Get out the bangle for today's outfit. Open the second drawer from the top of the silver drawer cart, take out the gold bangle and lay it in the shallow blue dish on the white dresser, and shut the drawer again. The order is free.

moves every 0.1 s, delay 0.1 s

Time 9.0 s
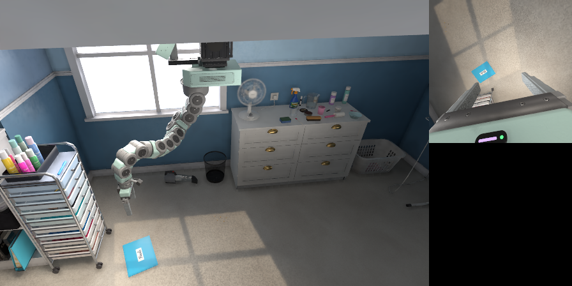C534 R387767491500600500510500401110e423700531

hold
R500503500
R500510500e500509500
R500517500e500517500
R501521500e500522500
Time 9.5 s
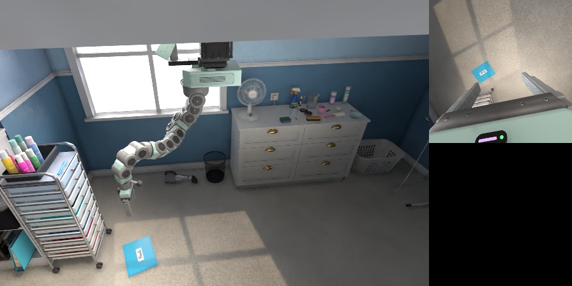C534 R387770491500600500510500401110e423701531

R500518500e500520500
R500512500
hold
hold
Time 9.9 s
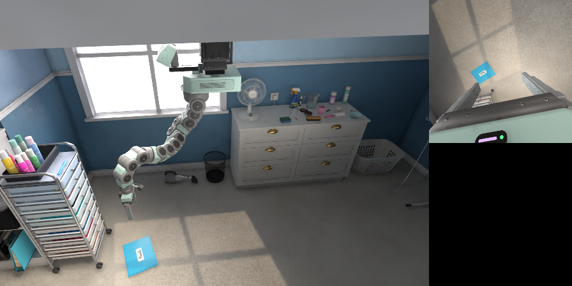C534 R387776491500600500510500401110e423709531

hold
hold
B501500500
B510500500
B525500500
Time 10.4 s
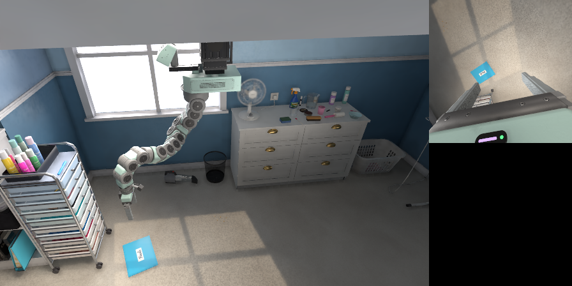C534 R387776491500600500510500401110e423709531

B539500500
B546501500
B543501500
B530500500
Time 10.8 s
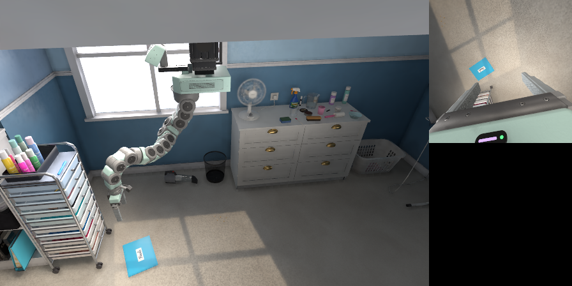C534 R370776489500600500510500401110e409709530

B513500500
hold
hold
hold
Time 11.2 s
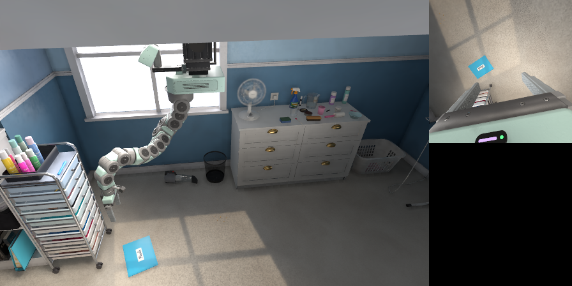C534 R365776489500600500510500401110e401709529

hold
hold
R491502507499501501460e505506501
R481505515498501502460e506513501
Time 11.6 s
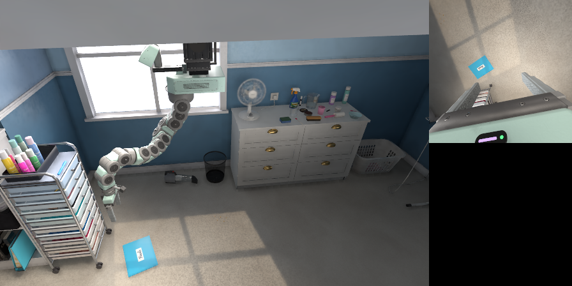C534 R365776489500600500510500401110e401709529

R471510526497502504460e505519503
R462512533496502506500e504523508
R458513538497502508500
R456511539498502509460
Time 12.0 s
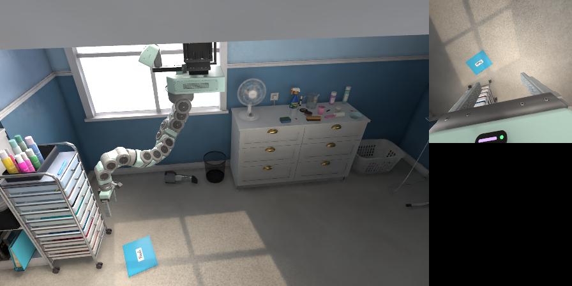C534 R352780500494600494508495400100e402716531

R456512540498502509460
R456512541498502509460
R456510541498501510463
R457509541499501510500
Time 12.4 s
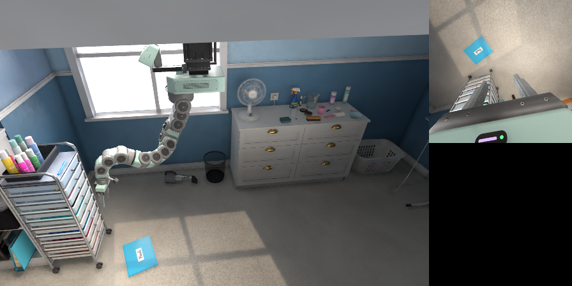C534 R335785517482598491506492400064e399723538

R457509543499501511500
R457509542499500511500
R458508543500500511500
R456506543500500511500
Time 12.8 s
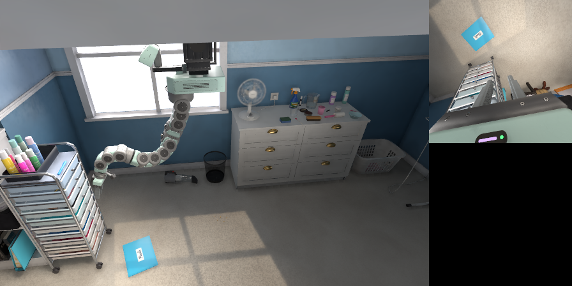C534 R318789535469595490507492401040e394730548

R458506543500499511500
R458506544500499511500
R459506544500499511500e486511529
R459505544501499511500e486512530
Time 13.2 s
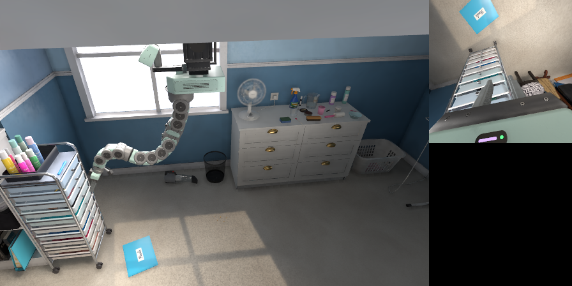C534 R301791553456589491509494401040e388736559

R460505544501499510500e485512532
R459503544501500511500e483513534
R461503545501499511500e485510534
R465503541501499510500e487510533
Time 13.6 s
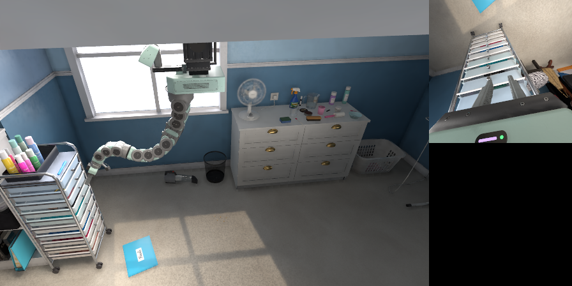C534 R284793572444583493510498401040e381741573

R472502533500499508500e489507528
R480501523500500506500
R490500510
R496500502
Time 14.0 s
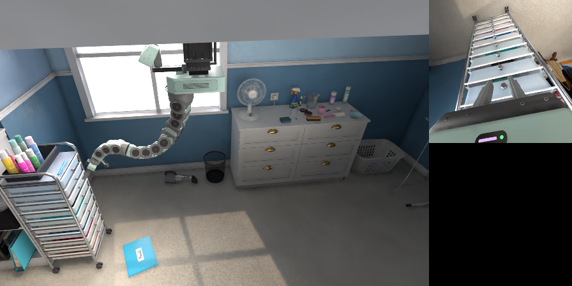C534 R274794585437577493511500401040e376743584

hold
R500500500
hold
R495501498
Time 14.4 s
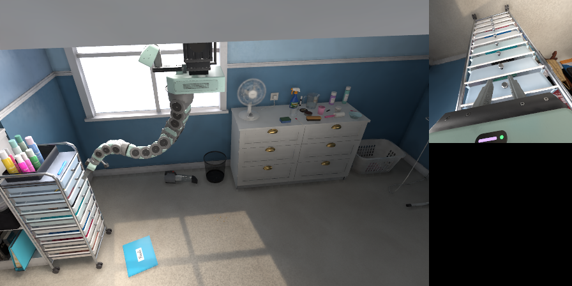C534 R274794585436577493511500401040e376743585

R487504495500499500500
R479506493500499501500
R476507492
R478508493
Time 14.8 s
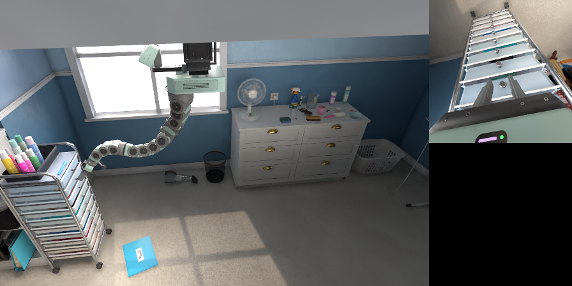C534 R268796583436576493512500401040e371742587

R481507497
R488506498
R494502499
hold
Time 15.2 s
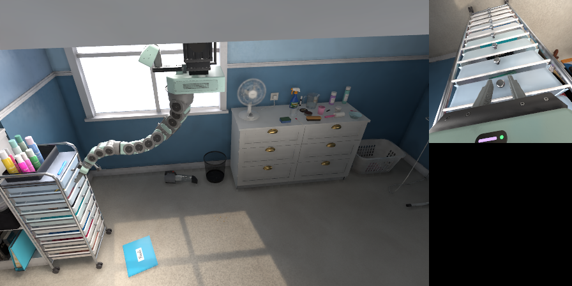C534 R261798582436576493512501401040e364739591

hold
R500500500500500500460
hold
hold
hold
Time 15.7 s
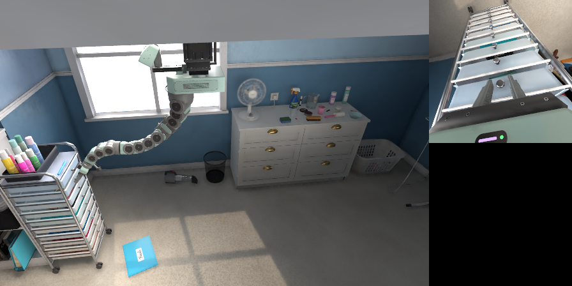C534 R261798581436576493512500401040e363739592

hold
hold
hold
hold
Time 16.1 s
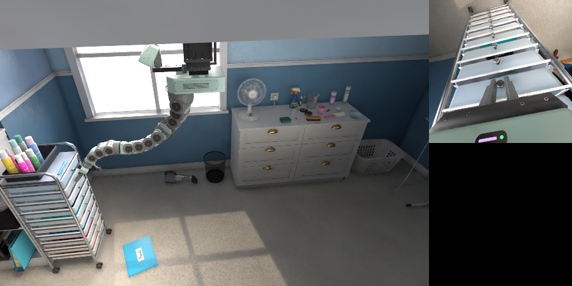C534 R261798582436576493512500401021e363739592

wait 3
R508500500
R518500501
R528500503
R534500504
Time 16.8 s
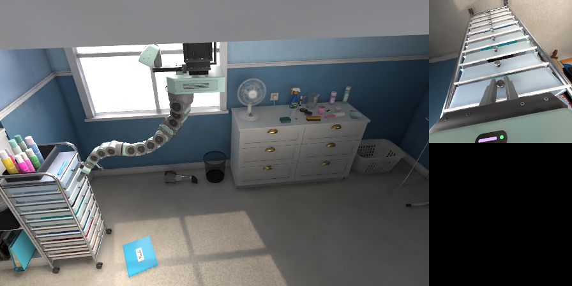C534 R266798582436576492512500401021e367741590

R541500505
R546500506
R548500507
R548500507501500499500
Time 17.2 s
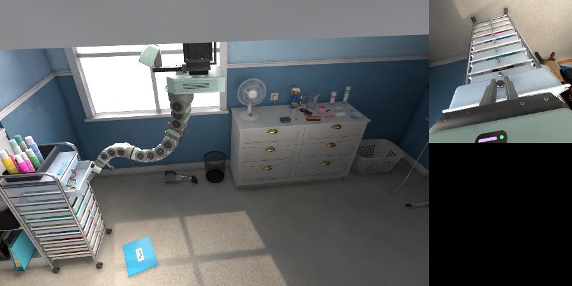C534 R284798584435576492512499401021e383749582

R548500507e540506484
R548500507e540504485
R548500507
R547500507
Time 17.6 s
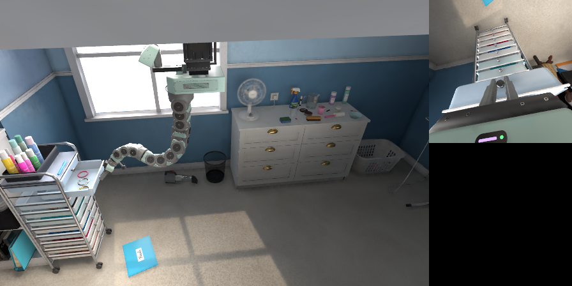C534 R304798586435576491512499401021e401752575

R541500507
R534500506
R526500505
R518500504502500499515
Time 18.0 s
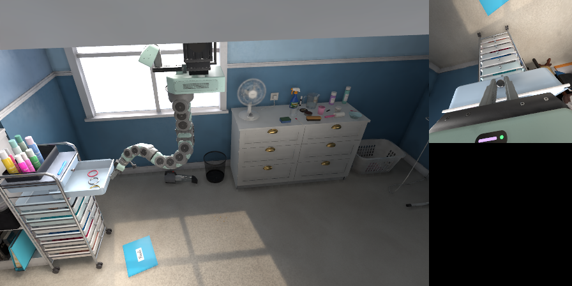C534 R319798588435576491512499401021e417754573

R509500503
hold
hold
hold
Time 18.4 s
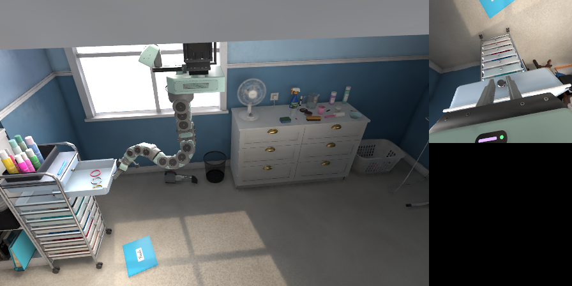C534 R324798589436576492512500401035e421755573

R500500500500500500500
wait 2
R502492500500500499500
R504483500500500498488
R500472499501500495500
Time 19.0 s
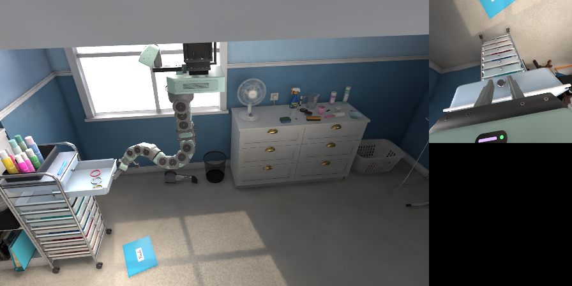C534 R324797589436577492512500401036e420754573

R494467499501501493500e469479495
R480467497501501491500e452473493
R472477495501500488500e442466490
R464483496501500488500e439461491
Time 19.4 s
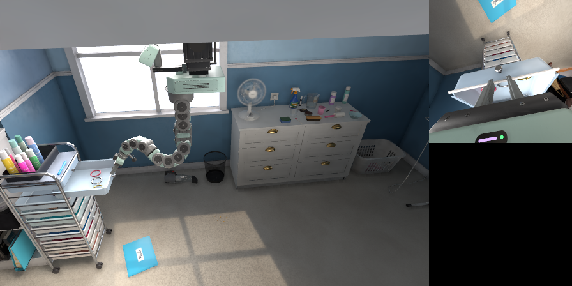C534 R322786589443582494511500401029e410747571

R465488496501500489500e446461494
R472491497501499492500e460468499
R481493497500499495500e474479503
R491497499
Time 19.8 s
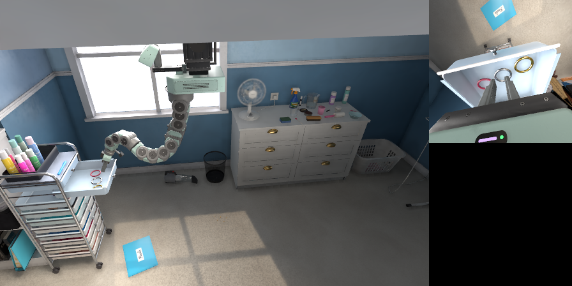C534 R308781587456590495511500401024e388732569

R496499500500500499500
hold
hold
hold
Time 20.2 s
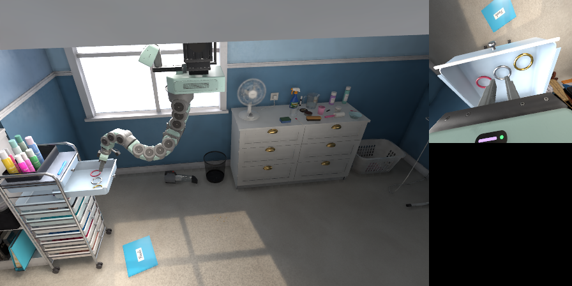C534 R306780587459591495512500401024e384730570

R499501498500497500500
R498502496501493499500e496495501
R497503493502488498500e492491501
R495502491502485497500e489493505
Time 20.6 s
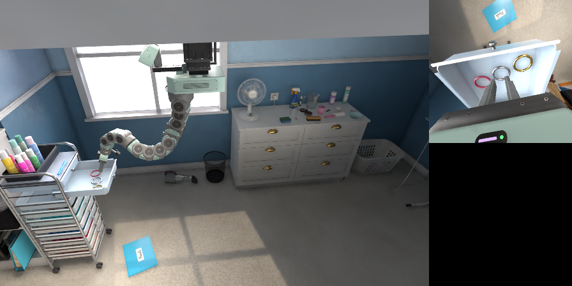C534 R305781586460591493518501402024e384729571

R495504489503483497500e487495508
R495504489503483496500e485496509
R496505488502482496500e486496510
R496505489502482496500
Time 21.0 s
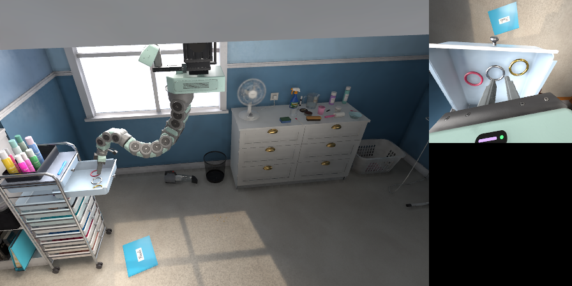C534 R303782581467594489541504409024e379727573

R495503488502482497500
R495504489502482497500
R496505489502482496500
R495504490503483496500
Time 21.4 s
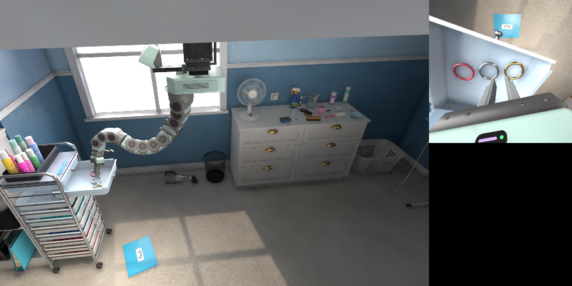C534 R301784577474595485561504421024e373725578

R494503490503483497500
R495504490502482497500
R495504490502482496500
R494505490502482496500
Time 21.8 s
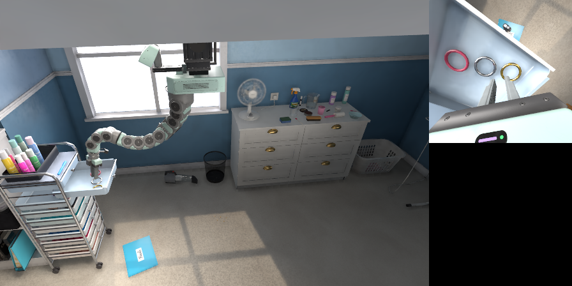C534 R299786572485597484581503442024e365722584

R494513488502484497500
R493521487501487498500
R494522488500493499500
R495519493
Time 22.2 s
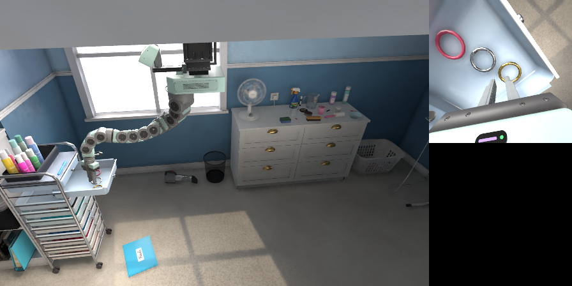C534 R296791568492598485591501459024e355717592

R498511494
hold
hold
R499500500
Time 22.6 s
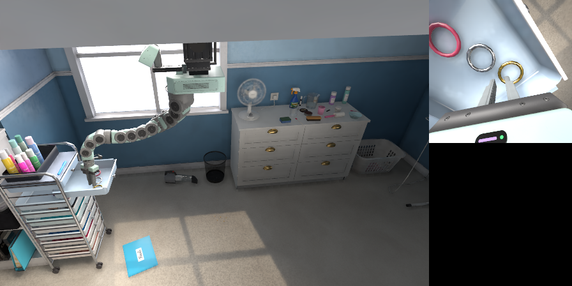C534 R295796566493598484592500460024e353717593

hold
R499504500500499500500
R500511500
R500516500
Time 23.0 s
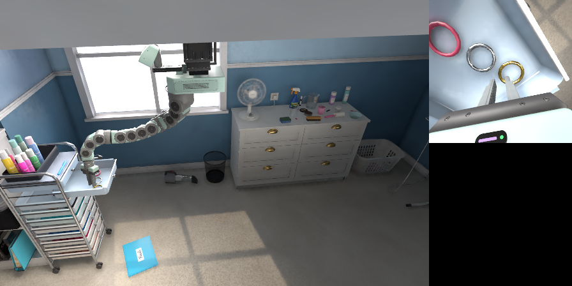C534 R295798566493598484592500461024e353717593

R501517500
R500513501
R500506501500500500500
hold
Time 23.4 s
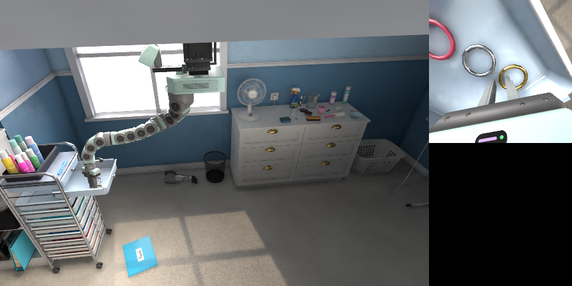C534 R295803566493598484592500461024e352719594

R500500500500500500476
hold
hold
hold
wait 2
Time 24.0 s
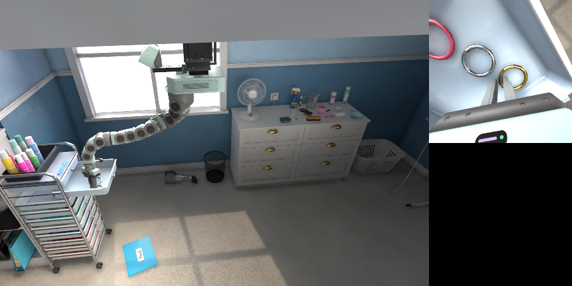C534 R295804566493598484592500461012e351719594

hold
hold
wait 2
R500491500
R500481501
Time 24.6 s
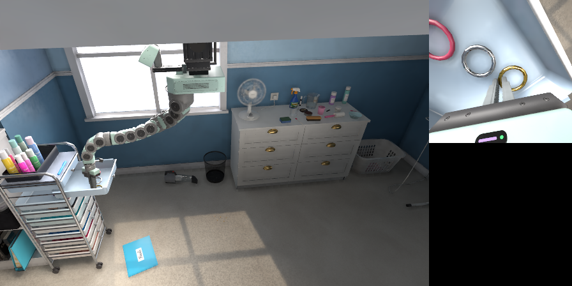C534 R295804566493598484592500461011e351719594

R500473502500500501500
R502470504501500503500
R504471506501502506500
R505474508502503509500
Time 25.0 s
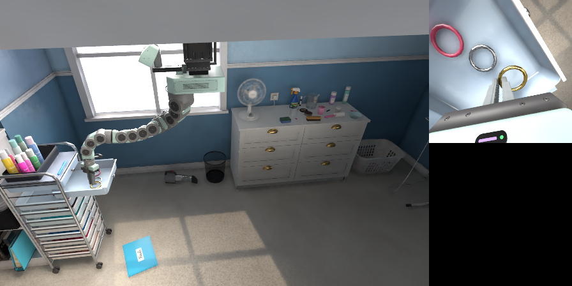C534 R295795567491598484592502461011e355717592

R507477510502504511500
R507477512503504512500
R509479514503505512500
R509480514504505512500
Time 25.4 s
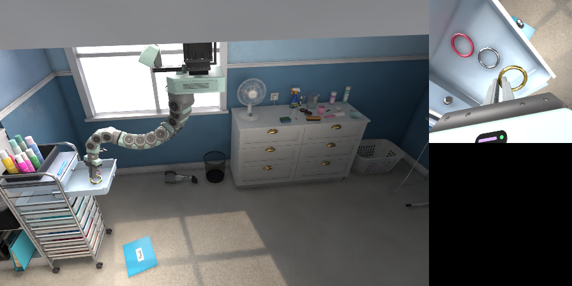C534 R297782571475596487588517457011e370719579

R509481513504505512500
R506484510504504511500
R505489508504503508500
R503494504
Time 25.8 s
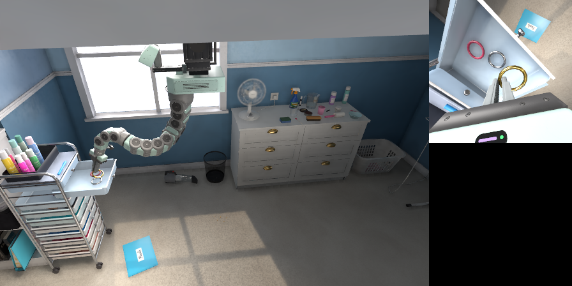C534 R301774576458590492581533452011e383718566

hold
hold
hold
hold
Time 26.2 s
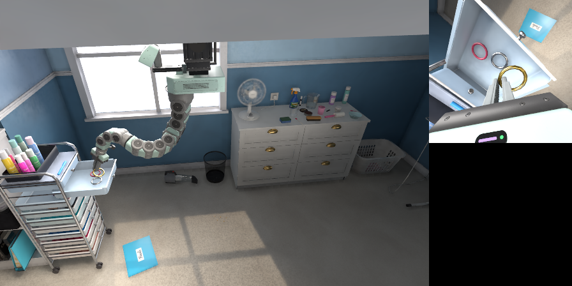C534 R302773577455589495579537452011e385718563

R510500504500499502500
R522500510501497504500e519523493
R536503516502496506500
R542504520503495508500
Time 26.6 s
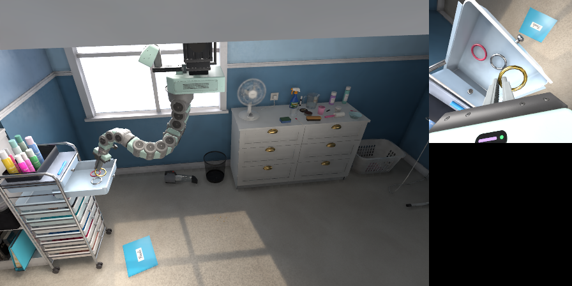C534 R306773579453588493579539453011e389722562

R546518520503495507500
R545528521503496506500e549531506
R538538518503498503500e545536512
R531544514503499502500e539532511
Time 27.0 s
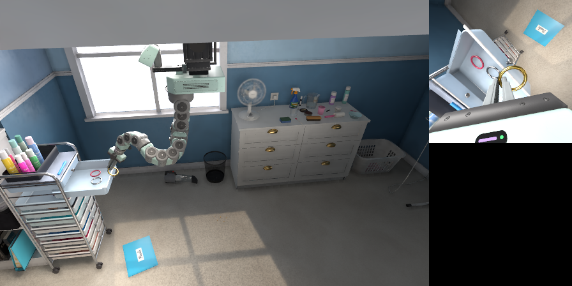C534 R322777585445583492578548459011e408732561

R521542509e530526509
R513535507e521525511
R500524503500500500500e506519510
R489514499
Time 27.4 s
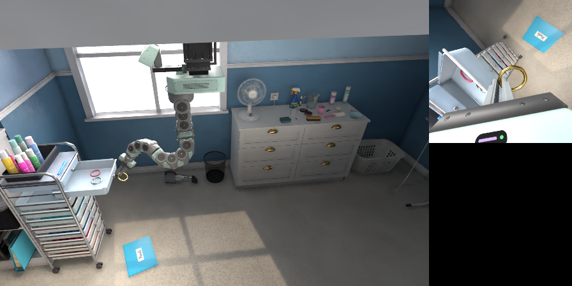C534 R333794590443582493577551462011e421744566

R483506497
R483501498
R475499497
R465499495
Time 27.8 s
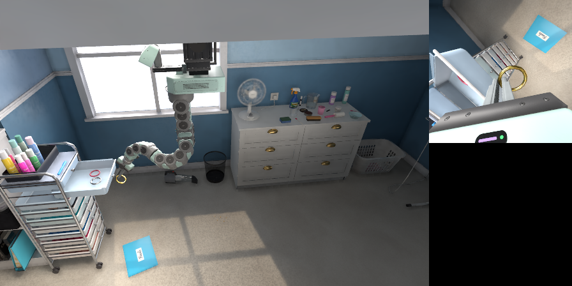C534 R328800590443582493577551462011e417747567

R455498494e462495506
R449499493e458493508
R444497492
R445498492
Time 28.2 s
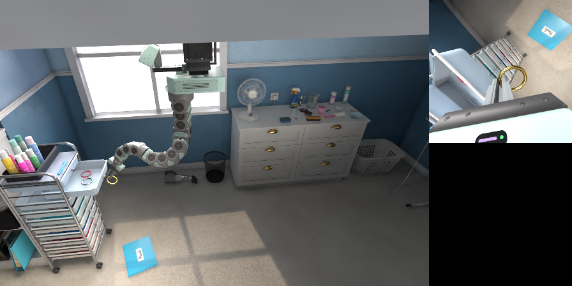C534 R310800588443582494577551462011e402745570

R445497492
R446497493
R447497493
R451497492
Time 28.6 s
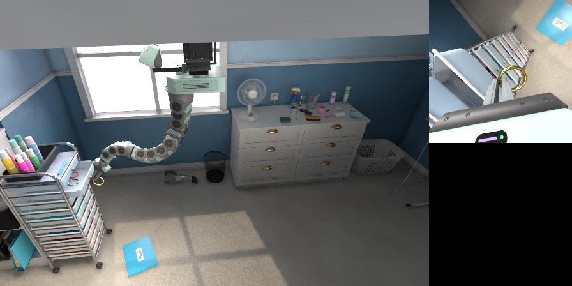C534 R287800585443582494577551462011e383743578

R461497494
R473498496
R484499497
R488498498
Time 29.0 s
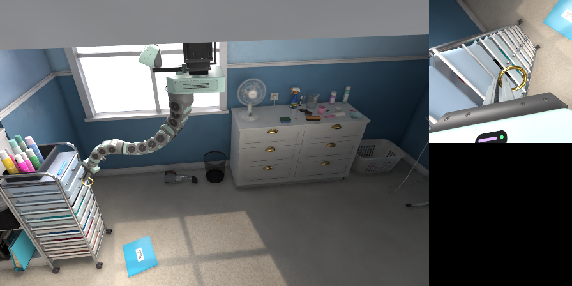C534 R271799583443582494577551462011e368738588

R492500498
R492499499
hold
R498499500
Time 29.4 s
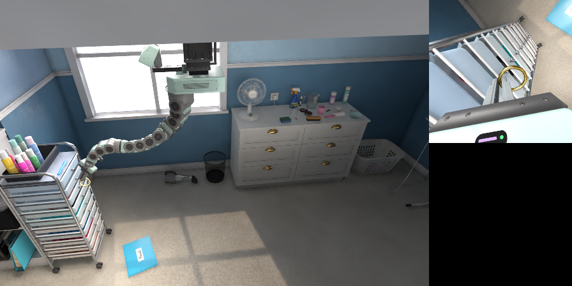C534 R267799583443582493577551462011e364736591

hold
hold
R509496501
R520491503500501500500
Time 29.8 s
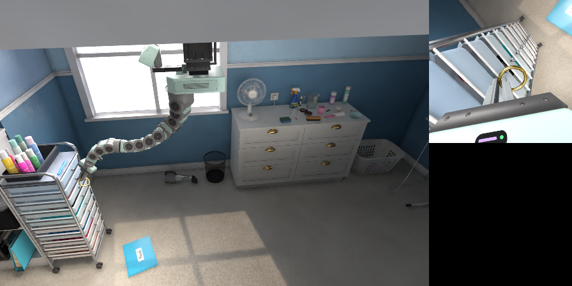C534 R267799583443582493577551462011e364736592

R529485504498506497500
R527477504496511495500
R518472503495515493500
R509473502495517492500
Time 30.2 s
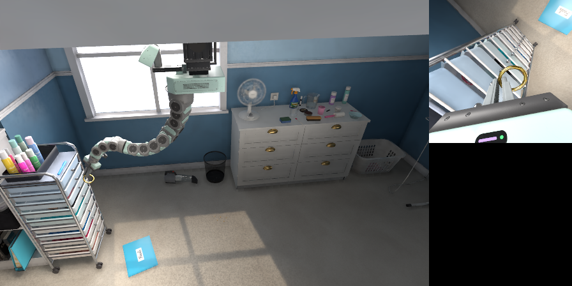C534 R276792584444583494575548455011e372737584

R502470501494518492500
R502470500494518492500
R502469500493517492500
R502469500493517492500
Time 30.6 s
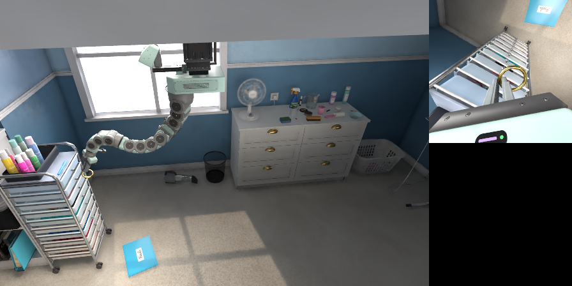C534 R279779585453588500564534431011e368728581

R502469501493518491500
R502469500493518491500
R502469500493517492500
R503470500493517492500e481465515
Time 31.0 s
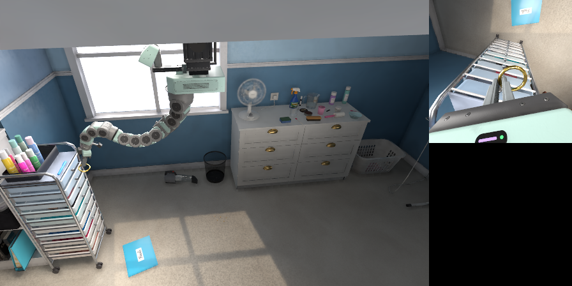C534 R280768585461592501550522416011e361716583

R503470499493517492500e481461520
R503469500493517492500e481459525
R503471500493517492500e481462525
R503473500493516493500e482466523
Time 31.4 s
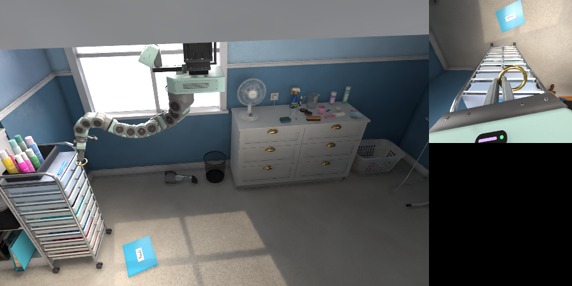C534 R281754585472596500527508404011e354701590

R503478500495513494500e486472517
R502484500496509495500e489480512
R501492499e493489507
hold
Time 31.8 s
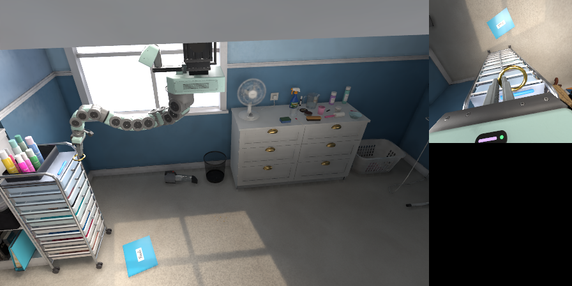C534 R281747585478598498512501401011e348690597

hold
hold
R500499500
hold
hold
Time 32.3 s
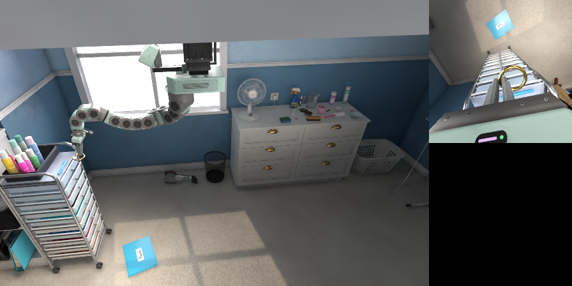C534 R282746585479598498511500401011e348689598

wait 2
B498500498
B493500494
R501500500 B485500487
B477500480
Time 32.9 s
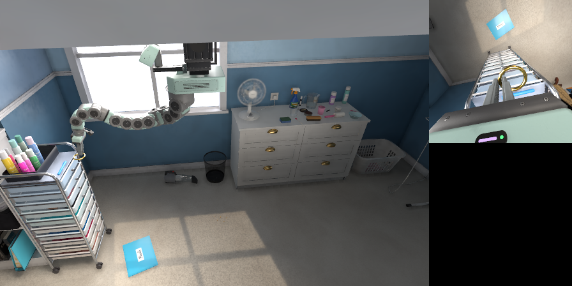C534 R282746586479598498510500401011e349689599

B470500473
B464500467
B457501461
B451501456
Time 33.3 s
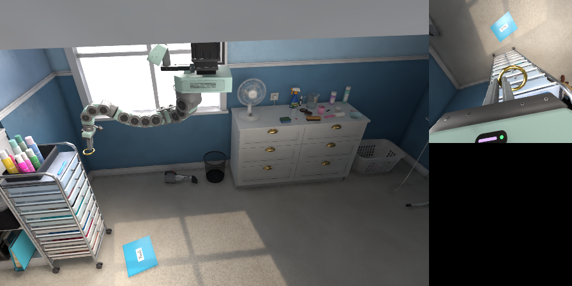C534 R294746603479598499502500400011e361689610

B446501451
B441502446
B437502443
B434502440
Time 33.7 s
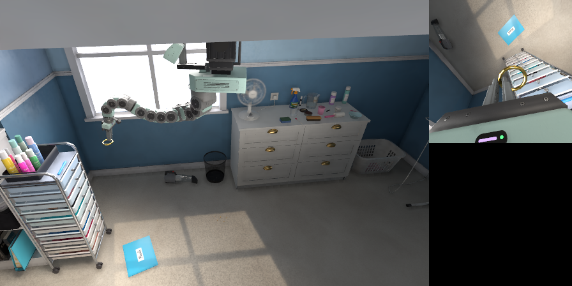C534 R315746628479598502490500401011e386689628

B431503438
B429503436
B429503435
B429503435
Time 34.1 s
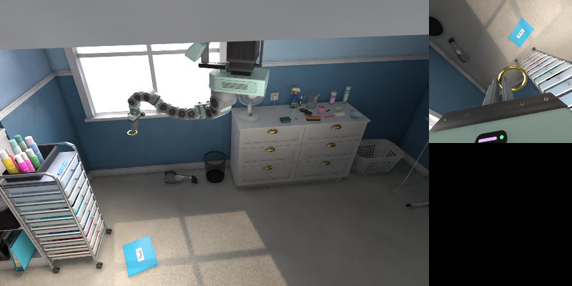C534 R351746658480598506472500404011e422689646

B430503436
B431503438
B434503440
B437502443
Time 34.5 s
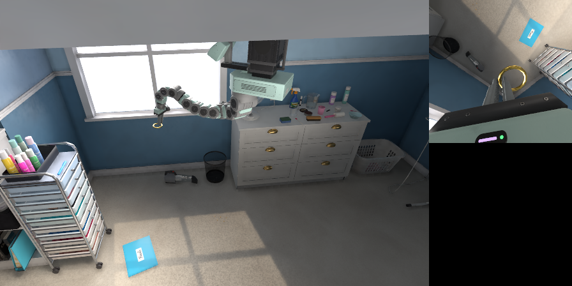C534 R400746686482598510451500413011e462689658

B441502447
B446501451
B452501456
B458501461
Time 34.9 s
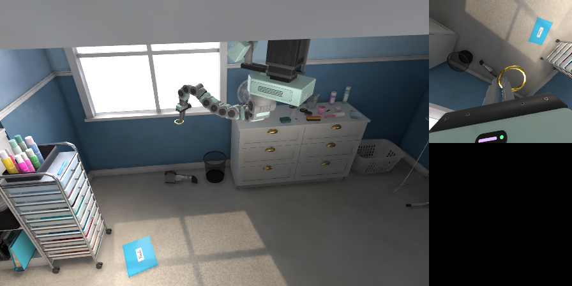C534 R440746699483598513438500422011e496689661

B464501467
B470500473
B478500480
B486500487
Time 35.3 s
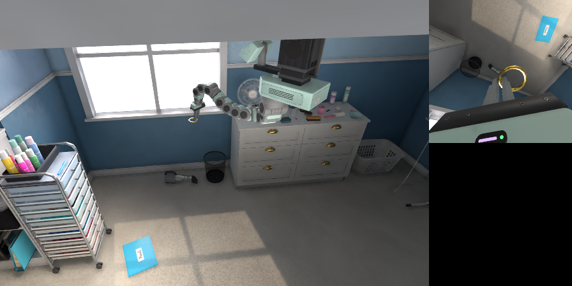C534 R467746703485598514430500429011e518689660

B493500493
B496498495
B493493489
B487486478
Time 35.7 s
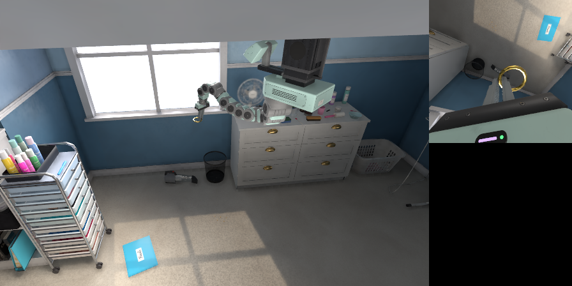C534 R473746704485598515428500430011e524689660

B479479467
B473474457
B467469448
B462465440
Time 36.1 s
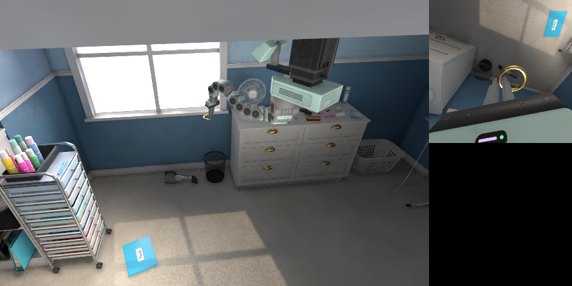C534 R499746716487598516422500438011e545689667

B457462434
B454459428
B451457424
B450456422
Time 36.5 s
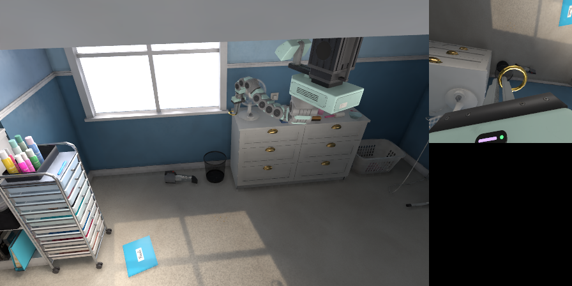C534 R556746733490598518411500454011e592689676

B449455421
B450455421
B451456423
B453459427
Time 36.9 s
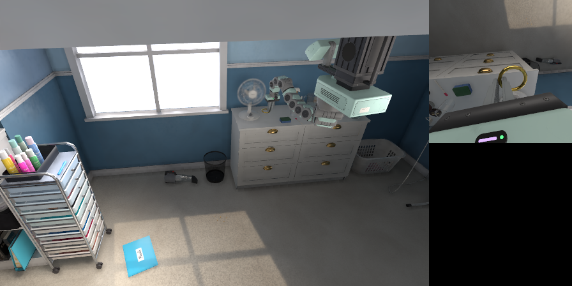C534 R628746737495598520403500477011e649689673

B456461432
B460464438
B466468445
B471473454
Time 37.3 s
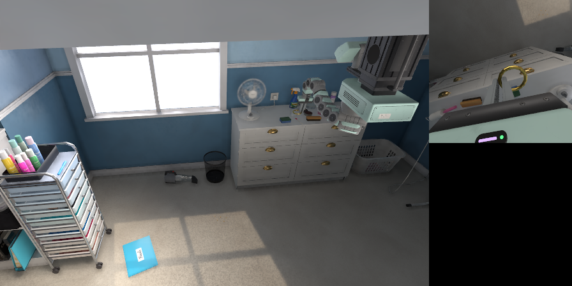C534 R690746727499598521400500497011e697689660

B477479463
B484484473
B490490484
B497496494
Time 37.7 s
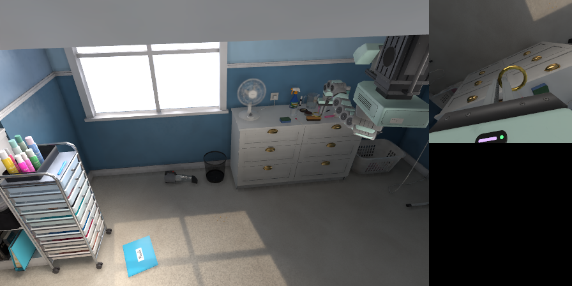C534 R721746716501598521400500508011e723689648

B504498498
B512495498
B519491496
B525487494
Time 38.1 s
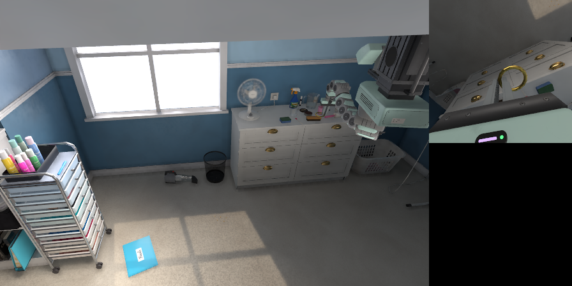C534 R728746716502598521401500511011e726689649

B532484492
B538481490
B544478489
B549475488
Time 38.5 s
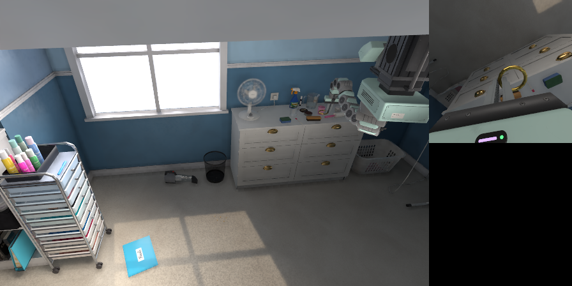C534 R741746728503598521401500513011e737689661

B553473487
B557472486
B560471486
B562469485
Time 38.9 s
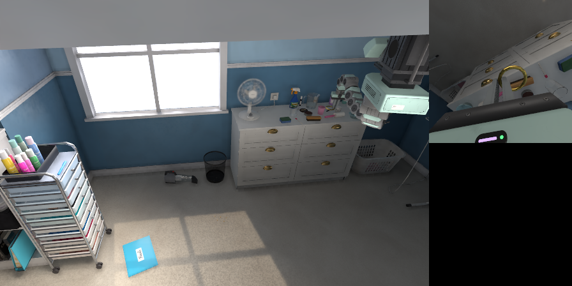C534 R763746748503598521401500517011e757689681

B563468485
B563469485
B563469485
B561470485
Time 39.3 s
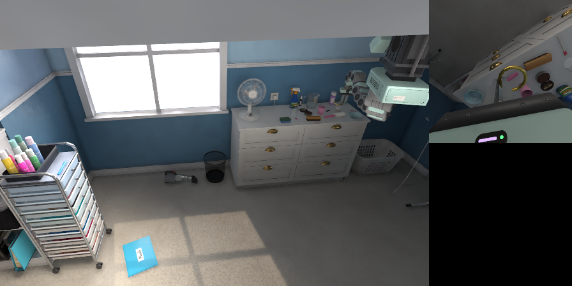C534 R790746771504598521402500521011e781689704

B559470485
B556472486
B552474487
B548477489
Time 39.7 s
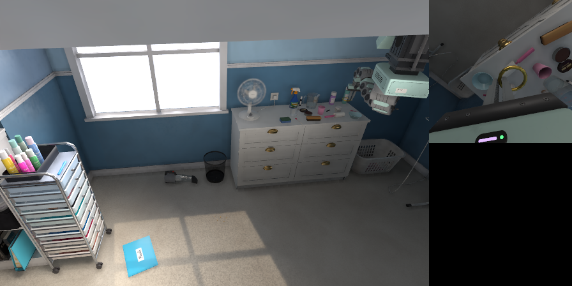C534 R818746791505598520403500526011e806689725

B543479490
B537482491
B530485492
B524488494
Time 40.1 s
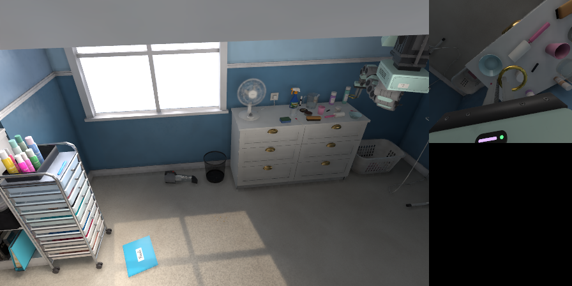C534 R836746804506598520404500528011e824689740

B517492496
B510496498
hold
hold
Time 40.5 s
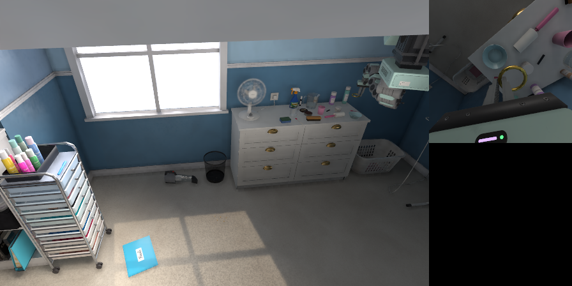C534 R846746811506598520405500530011e831689745

hold
hold
R504509497499500498500e502501497
R508520494498501496500e503504494
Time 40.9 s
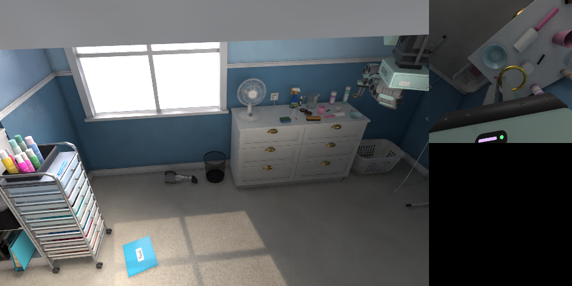C534 R846746811506598520405500530011e831689745

R512532491497501495500e498515494
R513540489497501494500e495523494
R513548489497501494500
R512551490497501494500
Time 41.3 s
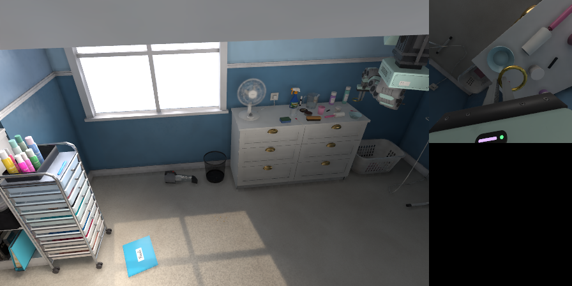C534 R850755809511598516405506531011e831694744

R508549493
R506545496500500497500
R504536497500500498500
R501525499
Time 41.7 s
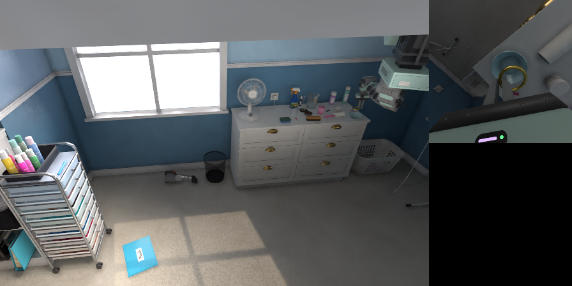C534 R854778805519598512406514531011e830705742

R500513499
R500505500
hold
hold
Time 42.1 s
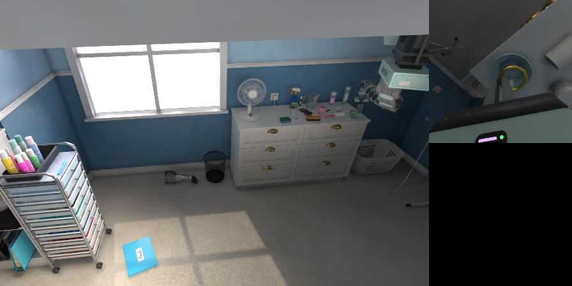C534 R855785804519597512406515531011e830709742

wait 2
R500509500
R500517500
R500520500
R500517500
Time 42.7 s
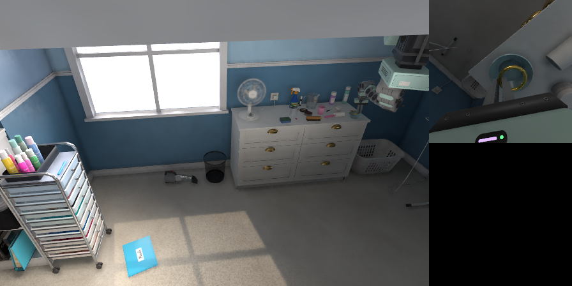C534 R855788804519597512406515531011e830710742

R500514500
R500511500500500500510
R500505501500500500507
R500501501
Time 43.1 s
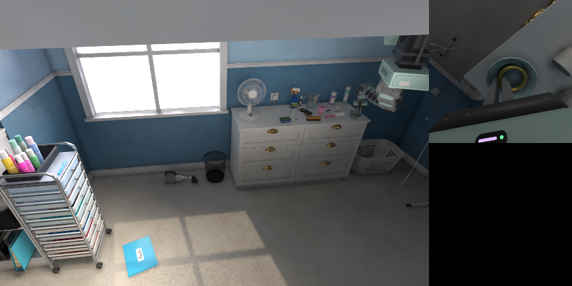C534 R855794804519597511406515531011e830714742

hold
hold
hold
hold
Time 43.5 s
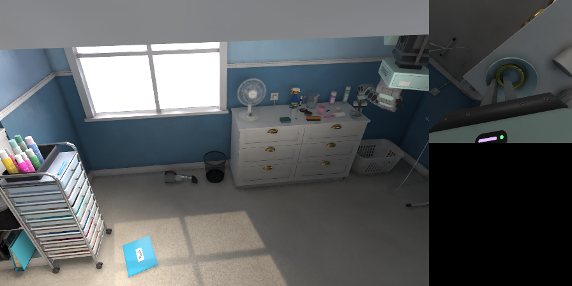C534 R855795804519597511406515531018e830714743

hold
R500490500
R500479500501500500540
R499469500503500500540
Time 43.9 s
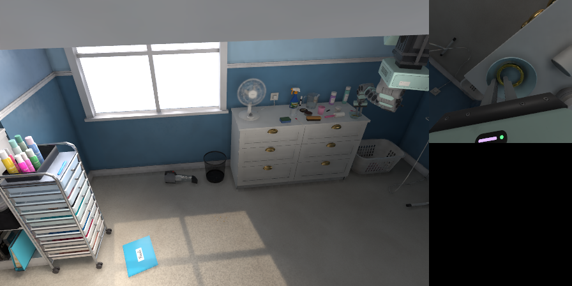C534 R855792804519597512406515531018e830713742

R499464497504499501540e490494489
R497462495506499501540e480498485
R497464494509499502540e475500482
R497465493510499502537e470499485
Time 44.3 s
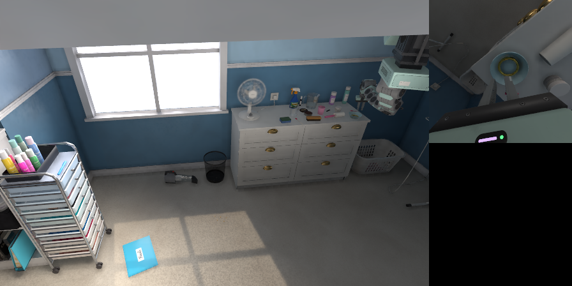C534 R854777804518596520406511531027e825711737

R499465493510499502500e467499490
R497466493510498502500e469498495
R497471492509499502500e475497496
R497477494507499501500e482498498
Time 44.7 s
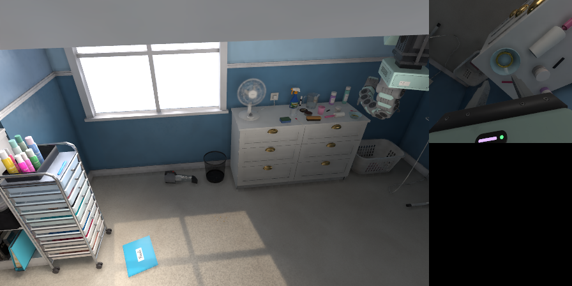C534 R853762800513593536405502530060e813710732

R498485497504499500500e489499499
R499493499e495502502
Re499500501
hold
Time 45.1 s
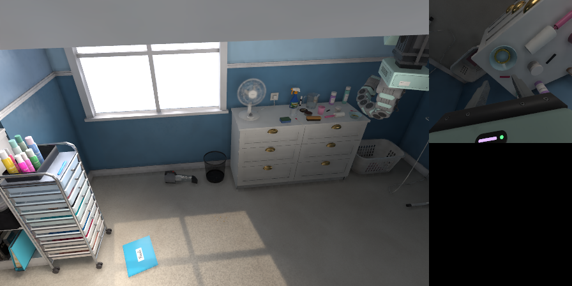C534 R852757799513590541404500529060e808710732

hold
hold
R500500500
hold
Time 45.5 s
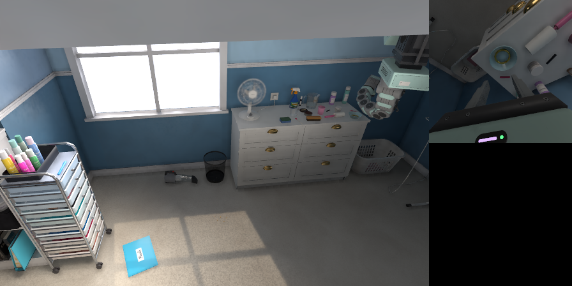C534 R852757799513591540404500529060e808709732

hold
hold
hold
hold
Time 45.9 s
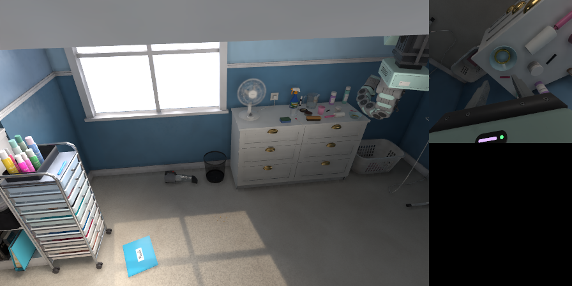C534 R852757799513591540404500529060e808709732

hold
hold
hold
hold
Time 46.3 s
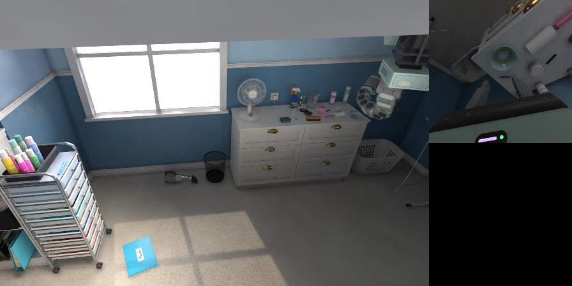C534 R852757799513591540404500529060e808709732

done
